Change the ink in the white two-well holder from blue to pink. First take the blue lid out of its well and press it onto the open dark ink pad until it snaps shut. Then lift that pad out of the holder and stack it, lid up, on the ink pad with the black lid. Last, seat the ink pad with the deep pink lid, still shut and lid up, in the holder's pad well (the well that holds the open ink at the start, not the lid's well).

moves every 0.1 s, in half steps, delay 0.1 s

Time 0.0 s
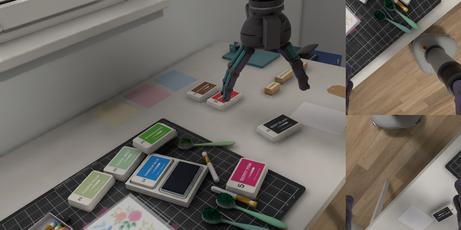C533 R588555352500600500400500502083t500450596i508549597m492549597e631495320 L520551344500600500600500498083t500550596i508451597m492451597e561490311

hold
R500502500 L500502500
R500512500e500512500 L500512500e500512500
R500526500e500528500 L500526500e500528500
R500538500e500540500 L500538500e502540499
R500546500e500542500 L500546500e500542500
R499552498e499544502 L500552500e499542502
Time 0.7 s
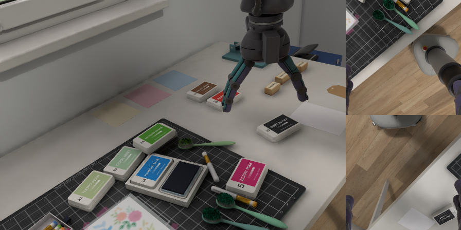C533 R588560352500600500400500502083t500450596i508549597m492549597e631501320 L520557344500600500600500498083t500550596i508451597m492451597e561495311

R499546498e500542500 L500548500e499542502
R500542500e500542500 L502542499e500542500
R502540499e500542500 L501540498e501542498
R500540500e500542500 L499540498e500542500
R500540500e500542500 L500540500e500542500
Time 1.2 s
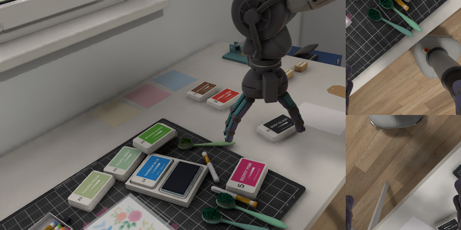C533 R588573352500600500400500502083t500450596i508549597m492549597e631512321 L521570344500600500600500498083t500550596i508451597m492451597e561506312

R500542500e500542500 L500540500e500542500
R500540500e500542500 L500540500e500542500
R500542500e500542500 L500542500e500542500
R500542500e500542500 L500542500e500542500
R500540500e500542500 L500540500e500542500
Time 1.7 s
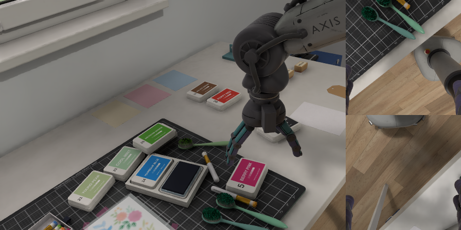C533 R588584352500600500400500502083t500450596i508549597m492549597e631524321 L520581344500600500600500498083t500550596i508451597m492451597e561518312

R499540498e500542500 L500540500e500542500
R499538498e501540498 L499538498e501542498
R502528499e503538497 L499528498e503540495
R502512499e501522498 L500512500e503524497
R500502500
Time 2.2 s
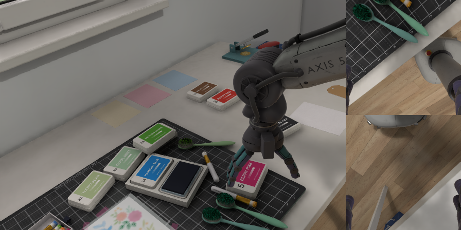C533 R588595352500600500400500502083t500450596i508549597m492549597e631535320 L520591344500600500600500498083t500550596i508451597m492451597e561529311

hold
hold
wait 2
Lt500502499i500498499m500498499
Lt500509496i500491496m500491496
Lt500517489i500483489m500483489
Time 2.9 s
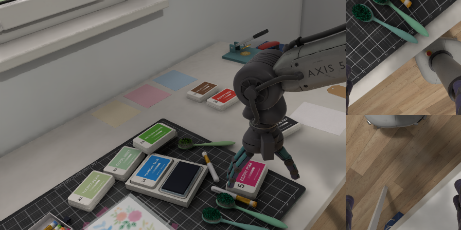C533 R588595352500600500400500502083t500450596i508549597m492549597e631535320 L520591344500600500600500498083t500551596i508450596m492450596e561530311

Lt500520485i500480485m500480485
Lt500516486i500484486m500484486
Lt500509491
hold
hold
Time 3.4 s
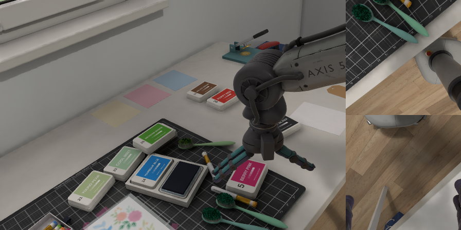C533 R588595352500600500400500502083t500450596i508549597m492549597e631535320 L520591344500600500600500498083t500572579i508429581m492429581e561530311

L499502502i500500501m500500501
L487504512504496501500t500496503i500505504m500505504
L473508527511490503500t500493506i500508507m500508507
L457512544516484506500t500491508i500510507m500510507
L446516556519482507500t500494504i500507504m500507504
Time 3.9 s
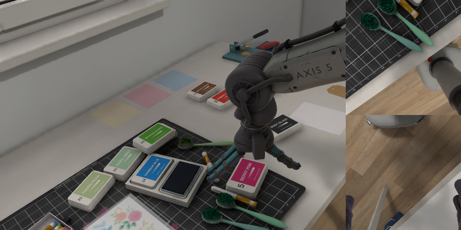C533 R588595352500600500400500502083t500450596i508549597m492549597e631535320 L516593348498600505600501503083t500565587i508434587m492434587e559530313

L436520565523478508500
L430522573527476506500t500500499i500504502m500504502
L427522576528474508500t500512489i500505503m500505503
L425522577528474508500i500504503m500504503
L427522576528474508500t500506495i500499500m500499500
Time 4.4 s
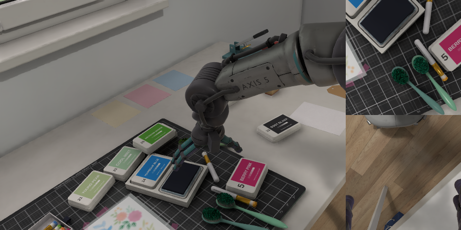C533 R588595352500600500400500502083t500450596i508549597m492549597e631535320 L498598367488596526597505526083t500567585i508442591m492442591e545535324

L428522574528474508500t500487509i500503502m500503502
L435520568525478507500t500499500i500501501m500501501
L445518559521482506500t500499500i500503502m500503502
L457514544516484506500t500501499
L468508533512488505500t500495504
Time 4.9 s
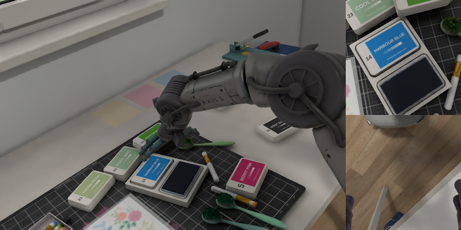C533 R588595352500600500400500502083t500450596i508549597m492549597e631535320 L480604385475587542589503546083t500567584i508444593m492444593e532548333

L482504518507494504500t500491507
Lt500495505
Lt500495504
Lt500495503
L500500500500498500500
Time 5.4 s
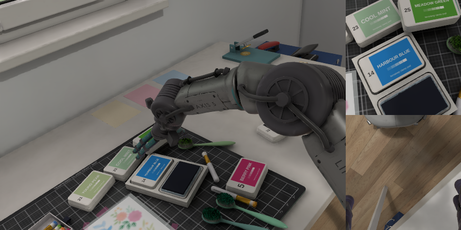C533 R588595352500600500400500502083t500450596i508549597m492549597e631535320 L476605388471585545587503550083t500559591i508445594m492445594e530552335

L495512506500488500500
L488524510499474498500
L479536515499462498500
L476542516499456498500
L476542518500456500500
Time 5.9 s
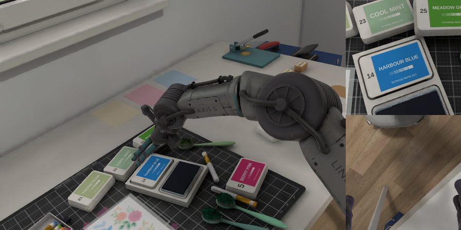C533 R588595352500600500400500502083t500450596i508549597m492549597e631535320 L473611391463585537574502567083t500556592i508445594m492445594e530558340

L479538515500460500500
L485530511499468498500
L488520508499478498500
L495510504500488500500
L498504501
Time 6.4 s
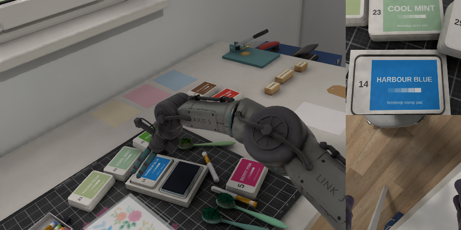C533 R588595352500600500400500502083t500450596i508549597m492549597e631535320 L468619394455586525552502586083t500556592i508445594m492445594e527575344

L500500500
hold
hold
L499502498
L499506496
L499508496
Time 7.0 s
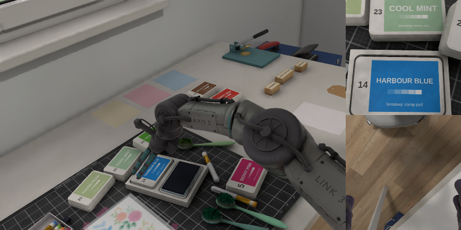C533 R588595352500600500400500502083t500450596i508549597m492549597e631535320 L468619394455586524551502586083t500556592i508445594m492445594e526575344

L499508496
L499508496
L499508496
L499508498
L499508498
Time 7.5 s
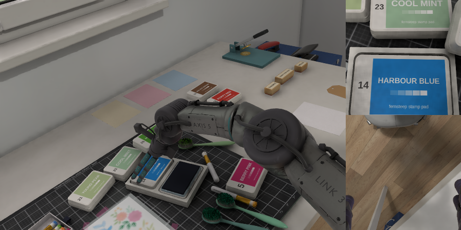C533 R588595352500600500400500502083t500450596i508549597m492549597e631535320 L468622393455586524551502586083t500556592i508445594m492445594e527576344

L499508498
L500508500
L500506500
L502504499
L502504499
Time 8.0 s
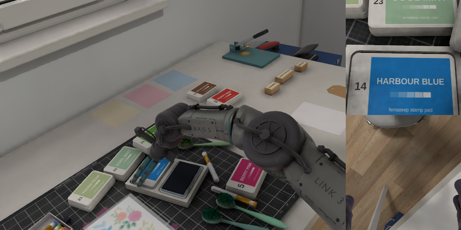C533 R588595352500600500400500502083t500450596i508549597m492549597e631535320 L468624393455586524551502586083t500556592i508445594m492445594e527577344

L500504500
L500506500
L500506500
L500504500
L499506498
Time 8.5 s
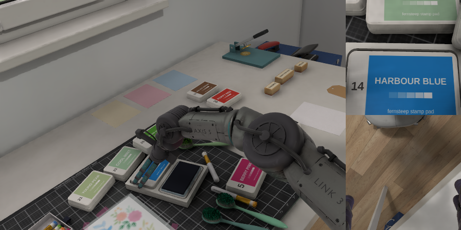C533 R588595352500600500400500502083t500450596i508549597m492549597e631535320 L468625393455586524551502586083t500556592i508445594m492444593e527578344

L499506498m500501500
L500500500
hold
Lm500502501
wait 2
Lt500500501
hold
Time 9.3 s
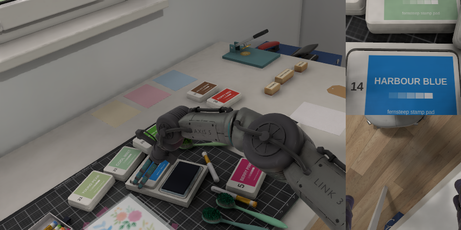C533 R588595352500600500400500502083t500450596i508549597m492549597e631535320 L468625393455586524551503586083t500556592i508445594m492444593e527578344

hold
Lt500497502i500502501m500501501
Lt500493503i500505503m500504502
Li500506503m500505503
Li500505502
L498502499498500501500t500497501
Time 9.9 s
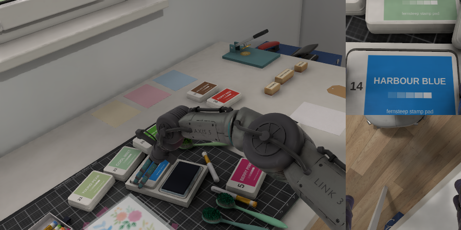C533 R588595352500600500400500502083t500450596i508549597m492549597e631535320 L468625393455586525551502586083t500554594i508448595m492444593e527578344

Lt500500499m500506503
Lm500506503
L500502500t500499501m500506503
Lt500496502i500504501m500503501
Lt500495503i500504502m500504502
Li500505502
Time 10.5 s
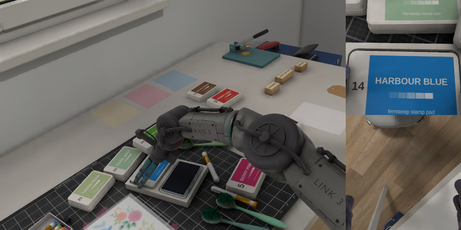C533 R588595352500600500400500502083t500450596i508549597m492549597e631535320 L468625393454586524551503586083t500555593i508451596m492446594e526578344

hold
L500500500
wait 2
L500500500
L500498500
hold
L500496500t500496502i500502500m500505502
L500494500
L500494500i500502500
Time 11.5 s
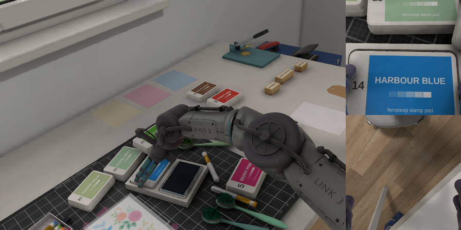C533 R588595352500600500400500502083t500450596i508549597m492549597e631535320 L468625393455586524551503586083t500553594i508455598m492447595e527578344

L500494500t500496502
L500492500
L500488500
L500486500
L500484500
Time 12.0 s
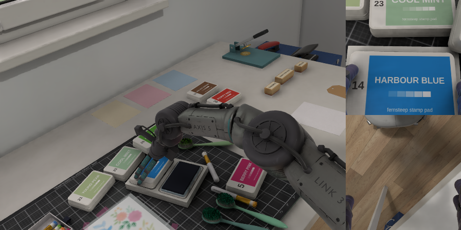C533 R588595352500600500400500502083t500450596i508549597m492549597e631535320 L468622393455586524551503586083t500552595i508456598m492446594e527577344

L499484498
L499488498t500498501m500506503
hold
hold
hold
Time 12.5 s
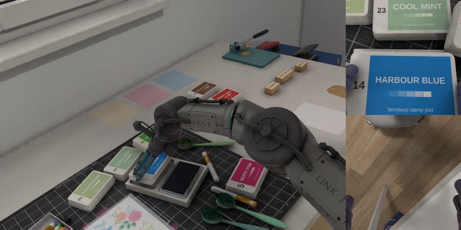C533 R588595352500600500400500502083t500450596i508549597m492549597e631535320 L468620393454586524551503586083t500553595i508456598m492447595e527575344

L508498498
L515498493502500501500t500496501m500504501
L524500489
L529500485501500502500
L536500481501500502500
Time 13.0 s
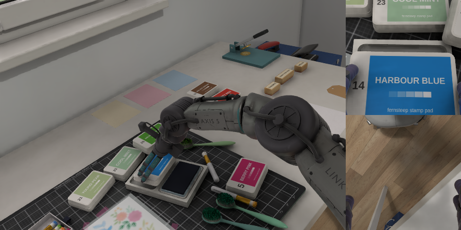C533 R588595352500600500400500502083t500450596i508549597m492549597e631535320 L471620391454585525551503586083t500553594i508456598m492447594e531571345

L541498477501500502500m500506503
L543498477502500501500
L541500477501500502500
L536502481501500502500
L529502485
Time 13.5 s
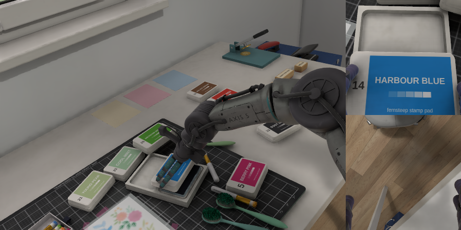C533 R588595352500600500400500502083t500450596i508549597m492549597e631535320 L482620385452584526551503586083t500553594i508456598m492447595e543562345

L516506491t500498501m500505502
L505510496i500499500m500504502
L502508499
hold
hold
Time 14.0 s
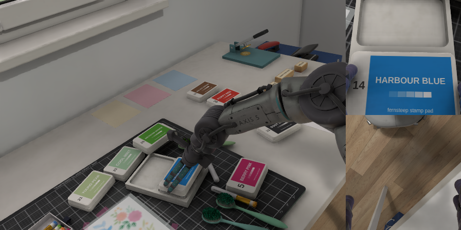C533 R588595352500600500400500502083t500450596i508549597m492549597e631535320 L485622384452584526551502586083t500553594i508455597m492447595e546560344

L499500498499500502500
hold
L500502500499498502500
Lm500503501
L500504500
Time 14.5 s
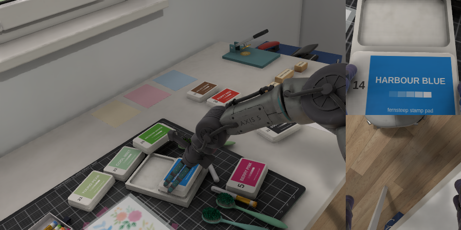C533 R588595352500600500400500502083t500450596i508549597m492549597e631535320 L485622384450583525550504586083t500553594i508455597m492447595e547561345

L499504498
Lt500497502i500501500m500504502
Lt500496502
Lt500495503i500503500m500506503
L500500500
Lt500493503i500503500m500508503
L500502500t500484505i500510501m500515505
L500504500t500474506i500517502m500523506
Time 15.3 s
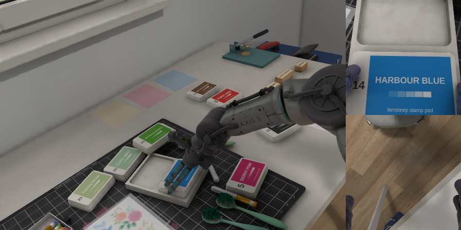C533 R588595352500600500400500502083t500450596i508549597m492549597e631535320 L485622384450583525550504586083t500553595i508458598m492447595e547561345

Lt500473505i500516501m500524506
L499508498i500511500m500525506
Lt500480504i500501500m500522506
L497512497t500483504i500497500m500518506
Lt500488503i500493500m500514505
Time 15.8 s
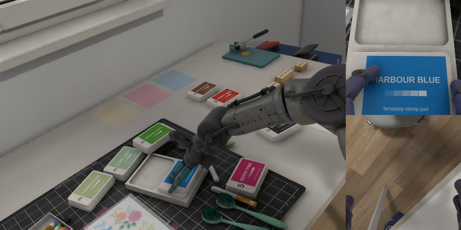C533 R589595352500600500400500502083t500450596i508549597m492549597e631535320 L486622384450583525550504586076t500548597i508474599m492447595e547562345

L497514497499500498500t500491502i500492499m500512504
Lt500493502i500491499m500510504
Lt500495502i500490499m500510504
Lt500496502i500489499m500509504
Lt500496501i500488499
L497510497t500497501m500507503
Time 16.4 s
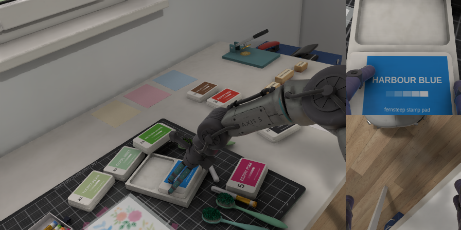C533 R588595352500600500400500502083t500450596i508549597m492549597e631535320 L485623384450583525551505586081t500550596i508470598m492445594e547562345

L497500497i500489499
L498492499t500497501i500493500m500505502
L499490498t500498501i500503500m500501500
Lt500499500i500508500m500498499
Lt500501500i500507500m500496498
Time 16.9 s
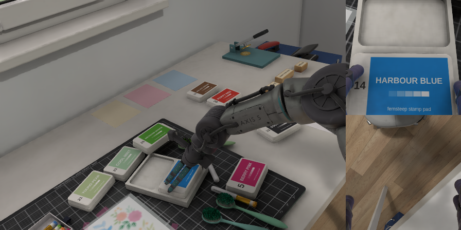C533 R588595352500600500400500502083t500450596i508549597m492549597e631536320 L485621384451583525550504586083t500550595i508462598m492448595e547561345

Lt500502499i500503500m500496498
L500500500t500502499i500500501m500497498
Lt500503498i500494500m500497498
Lt500506497i500486500m500495497
Lt500508495i500480496m500493495
Lt500508495i500480493m500492495
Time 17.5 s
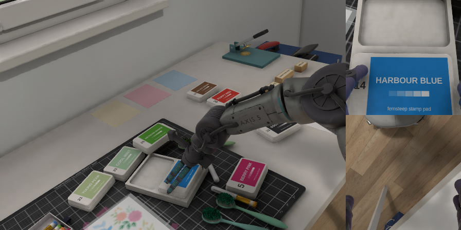C533 R588595352500600500400500502083t500450596i508549597m492549597e631535320 L485622384451583525550504586083t500554594i508461598m492443592e547561345

Lt500505497m500496496
Lt500501499i500492495m500499499
Lm500502501
hold
L500500500m500503502
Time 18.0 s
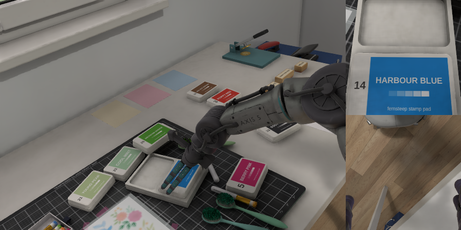C533 R588595352500600500400500502083t500450596i508549597m492549597e631535320 L485622384451583525550504586083t500560589i508441591m492438588e547561345

L502502499499498496500m500503502
L503504497495496491500
L503506495495496489500
L501504498495496489500m500501501
L503504497494496487500
L503506497494496487500
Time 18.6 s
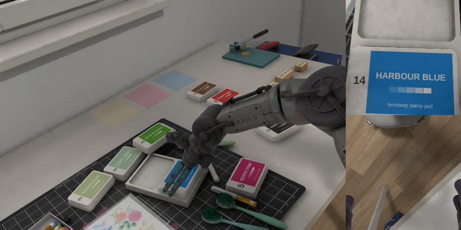C533 R588595352500600500400500502083t500450596i508549597m492549597e631535320 L486623383456588520548504588083t500560589i508441591m492440590e546562345

L503506497495498489500
L503506497495498489500
L503506497495496489500
L503504495495496489500
L501502498
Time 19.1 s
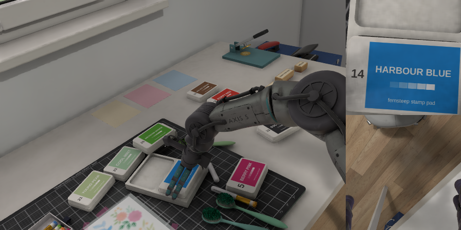C533 R588595352500600500400500502083t500450596i508549597m492549597e631535320 L487625382466593514546503589083t500560589i508441591m492441591e543564345

hold
hold
Lt500499501i500502501m500502501
Lt500496503i500505503m500506503
Lt500492505i500508505m500509505
Lt500490506i500511505m500511505
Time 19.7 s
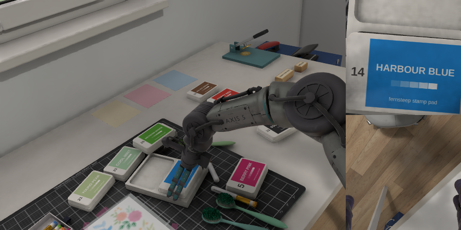C533 R588595352500600500400500502083t500450596i508549597m492549597e631535320 L487625382468594513545503589083t500558591i508443592m492444592e542564345

Lt500499501i500511504m500510504
Lt500499500i500501500m500499500
Lt500493503i500501501m500502501
Lt500487506i500503502m500503502
Lt500486506i500507503m500508503
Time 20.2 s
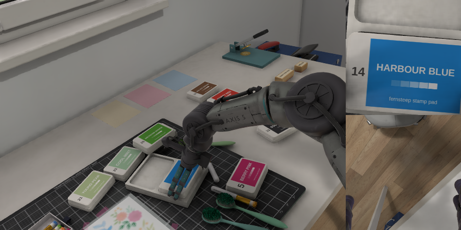C533 R588595352500600500400500502083t500450596i508549597m492549597e631535320 L487625382468594513545503589083t500557592i508447594m492446594e542564345

L500498500t500488505i500509503m500509503
L500496500t500487505i500510504m500511504
L500492500m500510504
L500486500
L500480500t500488505
L499476498
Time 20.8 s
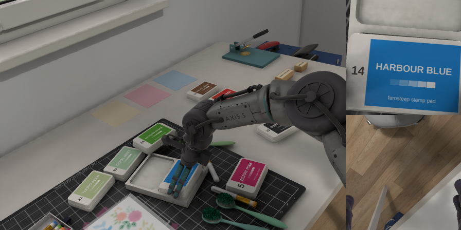C533 R588595352500600500400500502083t500450596i508549597m492549597e631535320 L487623382468594513545503589083t500555593i508448595m492446594e542563345

L499474498
L502474499i500507503m500511504
L502482499
L500494500
hold
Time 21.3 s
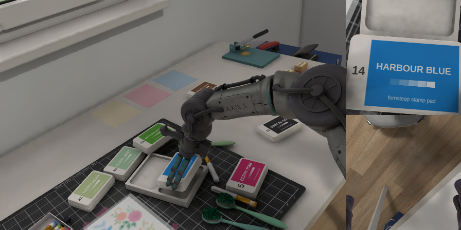C533 R588595352500600500400500502083t500450596i508549597m492549597e631535320 L487618382468594513545503589083t500555593i508448595m492446594e543560344

hold
hold
L502500499504500507500
L502502499508500512500
L502502499509500516500
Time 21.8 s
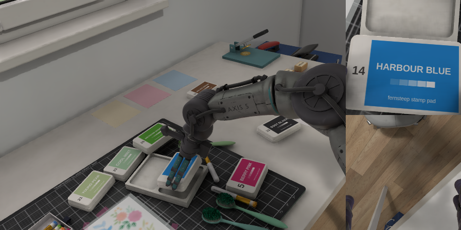C533 R588595352500600500400500502083t500450596i508549597m492549597e631535320 L487618382465592515545503589083t500555593i508448595m492446594e543560344

L500504500507500517500
hold
hold
hold
L510498505501502502500
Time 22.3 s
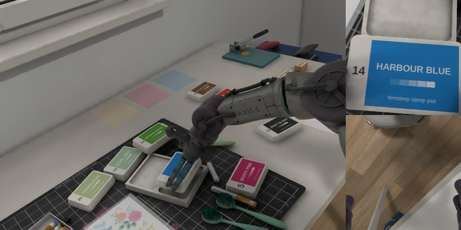C533 R588595352500600500400500502083t500450596i508549597m492549597e631535320 L487619382457589518545503589083t500555593i508448595m492446594e547560344

L522496512502506501500
L535496519502512501500
L545494524501514502500i500506502m500512505
L556494533501518502500
L566494539502522501500
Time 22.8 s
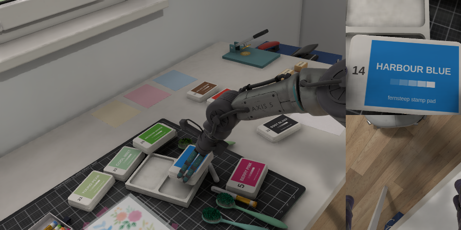C533 R588595352500600500400500502083t500450596i508549597m492549597e631535320 L494618386457588522551503586083t500555593i508448595m492446594e552559344

L573496543502524501500
L579498547502526501500
L582500548501528502500
L582502548501528502500
L583504548502526501500
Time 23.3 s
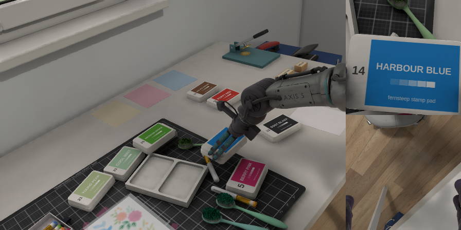C533 R588595352500600500400500502083t500450596i508549597m492549597e631535320 L516617400463587534572503570083t500555593i508448595m492446594e561560343

L581504547502526501500e517512501
L576504544502526501500e509510502
L568502540502524501500e504512505
L558500535502520501500e504514505
L546500528502516501500e504516505
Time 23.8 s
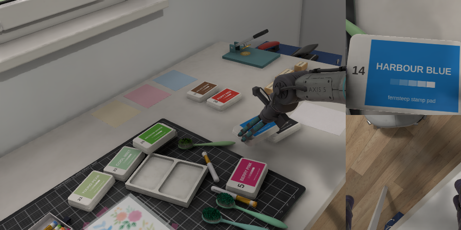C533 R588595352500600500400500502083t500450596i508549597m492549597e631535320 L536618412471585543586503552083t500555593i508448595m492446594e566564344

L535502521502512501500e503514503
L525502513501508502500
L512500507500504500500
L505498503
hold
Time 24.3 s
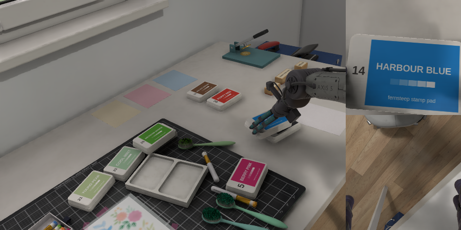C533 R588595352500600500400500502083t500450596i508549597m492549597e631536320 L543619417474585546589504544083t500555593i508448595m492446594e566567345

hold
L508500506
L519502513
L529506519498500501500
L533508519
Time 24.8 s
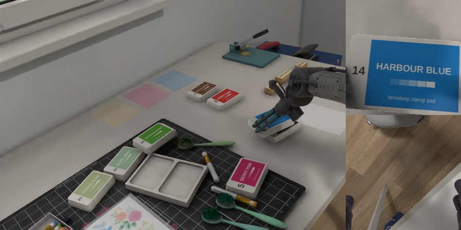C533 R588595352500600500400500502083t500450596i508549597m492549597e631536320 L546619419474585546589504545083t500555593i508448595m492446594e566569345

L530512518499498498500
L523516514
L512516507500500500500
L505512503t500491504i500504502m500510504
L502506499t500497501i500501500m500503501
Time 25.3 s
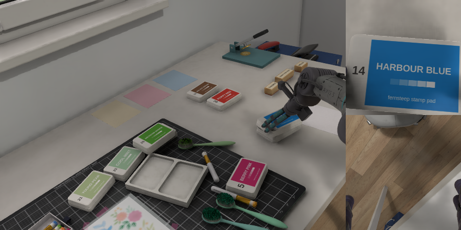C533 R588595352500600500400500502083t500450596i508549597m492549597e631536320 L552623422474585545589504545083t500555593i508448595m492446594e564579348

L500504500t500501500i500499500m500499500
L500502500t500501500m500499500
Lt500501499i500499499m500499499
Li500499499
Lt500502498i500497498m500498498
Lt500504497i500494496m500496497
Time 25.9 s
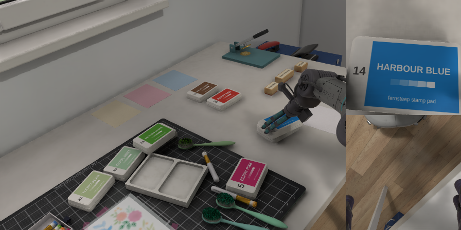C533 R588595352500600500400500502083t500450596i508549597m492549597e631536320 L552624423474585545589504545083t500557592i508447594m492445593e563580348

Lt500503498i500495497
L500496500
L499478498498504501500
L494458495494510500500t500499501i500502501m500501501
L480458477489524499500t500495503i500506503m500505503
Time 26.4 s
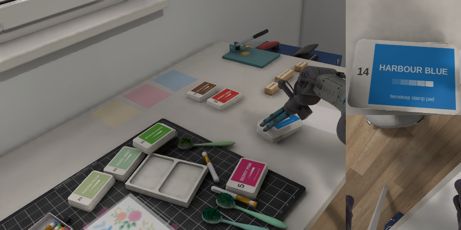C533 R588595352500600500400500502083t500450596i508549597m492549597e631536320 L552622422474585545590504544083t500560589i508441591m492441591e563579348

L464470459483538499500t500492505i500509505m500509505
L452482439479548500500t500490506i500511505m500511506
L443492428475556499500t500489504i500510503m500511504
L438498419472562498500t500495502i500501501m500501501
L437500417470564499500t500494502i500504502m500504502
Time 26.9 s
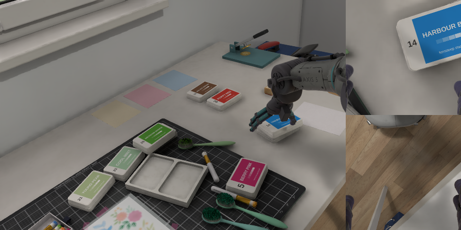C533 R588595352500600500400500502083t500450596i508549597m492549597e631536320 L540615408492593535600508503083t500549596i508454597m492453597e560559343

L441504424472562498500t500503500i500502500m500503500
L449510434477554499500t500501500
L459512448481542499500t500498500
L469510461487530500500t500495502i500501501m500501501
L481506479492518500500t500489502i500506502m500505502
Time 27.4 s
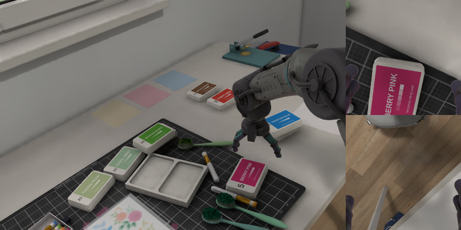C533 R588595352500600500400500502083t500450596i508549597m492549597e631536320 L527618390506599515589501455080t500547596i508456597m492456597e544550338

L493502492496508501500t500499499i500500499m500500499
Lt500499500i500502500m500502500
Lt500496500i500504500m500505500
Lt500502499i500498499m500498499
L496502495i500497499m500497499
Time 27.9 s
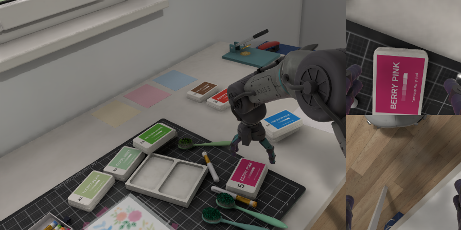C533 R588595352500600500400500502083t500450596i508549597m492549597e631536320 L526618388507599512586500450070t500541598i508460598m492460598e542549337

L490508486
L485514477
L481518472m500499500
L485524477
L490530488
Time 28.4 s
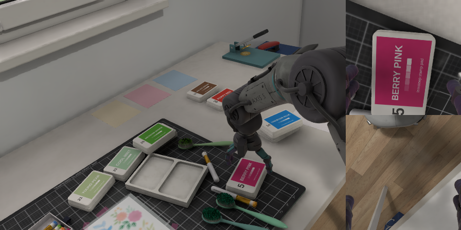C533 R588595352500600500400500502083t500450596i508549597m492549597e631536320 L522622383507599512587500450077t500545596i508456597m492456597e540548336

L496526495
L499520498
hold
L500504500
Li500501500m500501500
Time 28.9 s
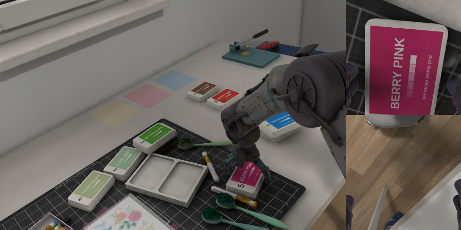C533 R588595352500600500400500502083t500450596i508549597m492549597e631536320 L522627382507599512587500450078t500545596i508456597m492456597e538550337

Lt500496500i500504500m500504500
Lt500492500i500508500m500508500
Lt500489500i500510500m500510500
Lt500490500i500511500m500511500
Lt500493500i500511500m500511500
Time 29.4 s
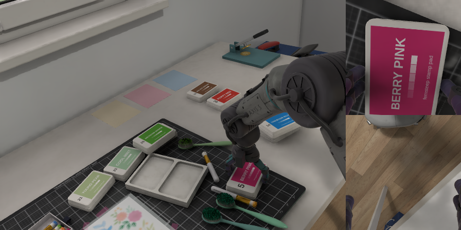C533 R588595352500600500400500502083t500450596i508549597m492549597e631536320 L522627382507599512587500450062t500537596i508464596m492463597e538550337

Lt500501501i500503501m500502501
Lt500495502i500506501m500505501
Lt500487501i500508500m500507500
L500496500m500508500
L500490500t500485499i500511499m500511499
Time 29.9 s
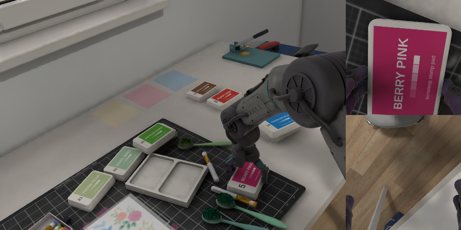C533 R588595352500600500400500502083t500450596i508549597m492549597e631536320 L522627382507599512587500450060t500537597i508466597m492466597e538550337

L500480500i500512499
L500470500m500512500
L500466500i500512500
L499470498
L499480498
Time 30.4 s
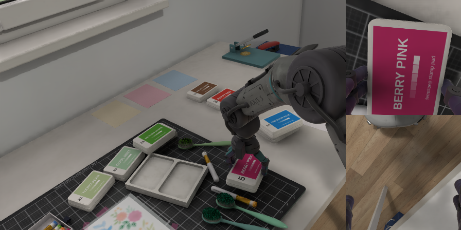C533 R588595352500600500400500502083t500450596i508549597m492549597e631536320 L522621382507599512587500450060t500537596i508466596m492466597e539548335

L502490499
hold
hold
L496500499
L479498500
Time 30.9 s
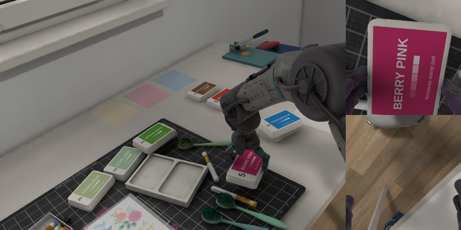C533 R588595352500600500400500502083t500450596i508549597m492549597e631536320 L522619382507599512587500450060t500537596i508466597m492466597e539546334

L459496502
L434494503499498498500
L416494505499496498500
L404498506500496500500
L401502505498496501500
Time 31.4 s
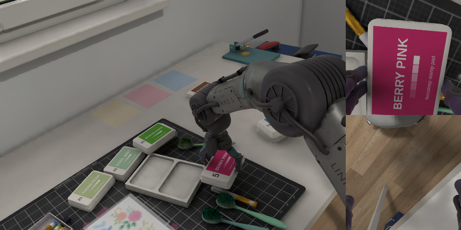C533 R588595352500600500400500502083t500450596i508549597m492549597e631536320 L506618383507599512587499451060t500537596i508466597m492466597e531550335

L409506504498496501500
L424510504500496500500
L448514501
L468514499
L485506500501500502500
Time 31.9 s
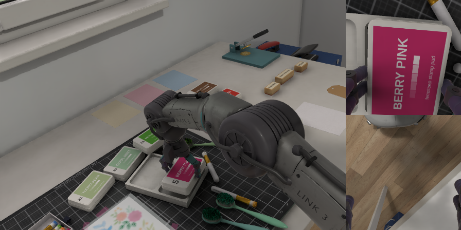C533 R588595352500600500400500502083t500450596i508549597m492549597e631536320 L486621383507599511589499454060t500537596i508466597m492466597e518565336

L494500502
hold
hold
L502502501
hold
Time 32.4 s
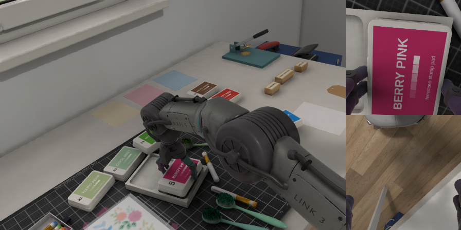C533 R588595352500600500400500502083t500450596i508549597m492549597e631536320 L484621383506599511589500454060t500537596i508466597m492466597e517568336

L500504500
L500508500
L500508500
L500508500
L500508500
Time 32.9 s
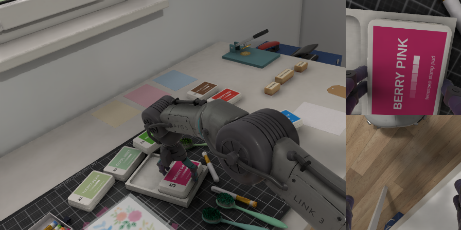C533 R588595352500600500400500502083t500450596i508549597m492549597e631536320 L485623384506599511589500454060t500537596i508466597m492466597e517569337

L500506500
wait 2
Lt500489500i500509500m500508500
Lt500496500i500503500m500503500
Lt500501500i500499500m500499500
hold
Li500499500m500499500
Lt500500501i500499500m500498500
Lt500502500i500497500m500496500
Lt500506500i500493500m500491500
Li500493500m500490500
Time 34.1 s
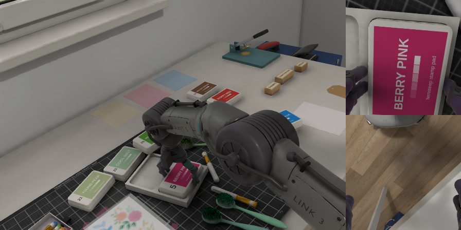C533 R588595352500600500400500502083t500450596i508549597m492549597e631536320 L485624384506599512589500454064t500540596i508464597m492465596e517570337

Lt500503500m500490500
Lm500497500
Lt500499500m500501500
Lt500499500m500503500
L502486499
L501468498m500501500
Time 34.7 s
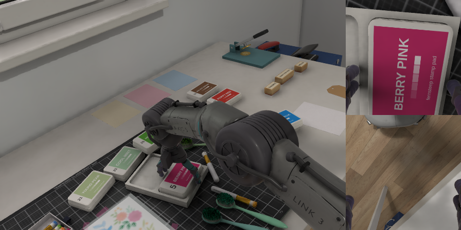C533 R588595352500600500400500502083t500450596i508549597m492549597e631536320 L485624384506599511589500454076t500544596i508457597m492456597e516570337

L503450495
L505436490
L518428476
L527426458
L532436453
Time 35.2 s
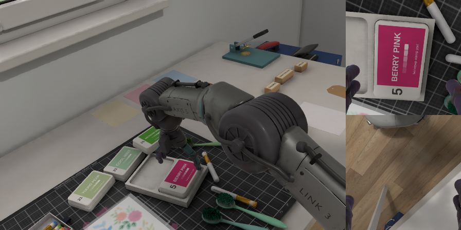C533 R588595352500600500400500502083t500450596i508549597m492549597e631536320 L486613382506599512589500454075t500544596i508457597m492457597e519559334

L527450458e534436467
L520466469e527458477
L515478479500498500500
L507488489
hold
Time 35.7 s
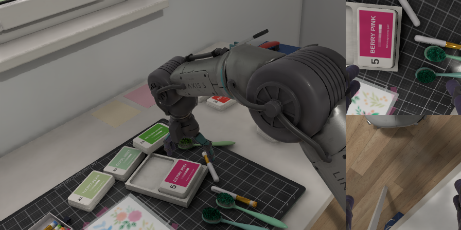C533 R588595352500600500400500502083t500450596i508549597m492549597e631535320 L493599372506599512589500455075t500544596i508457597m492457597e526543325

hold
hold
hold
hold
hold
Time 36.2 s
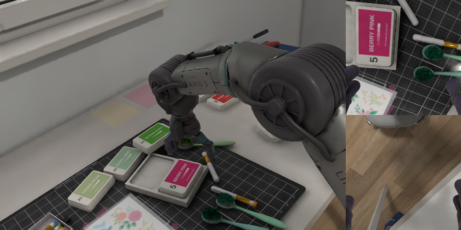C533 R588595352500600500400500502083t500450596i508549597m492549597e631535320 L493598371506599512589500455075t500544596i508457597m492457597e526543325

hold
hold
hold
hold
hold
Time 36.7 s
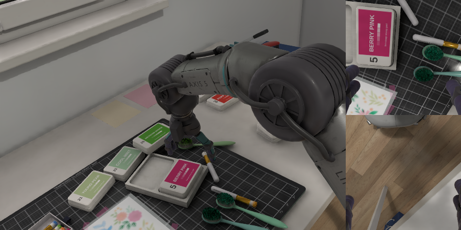C533 R588595352500600500400500502083t500450596i508549597m492549597e631535320 L493598371506599512589500455075t500544596i508457597m492457597e526543325

done
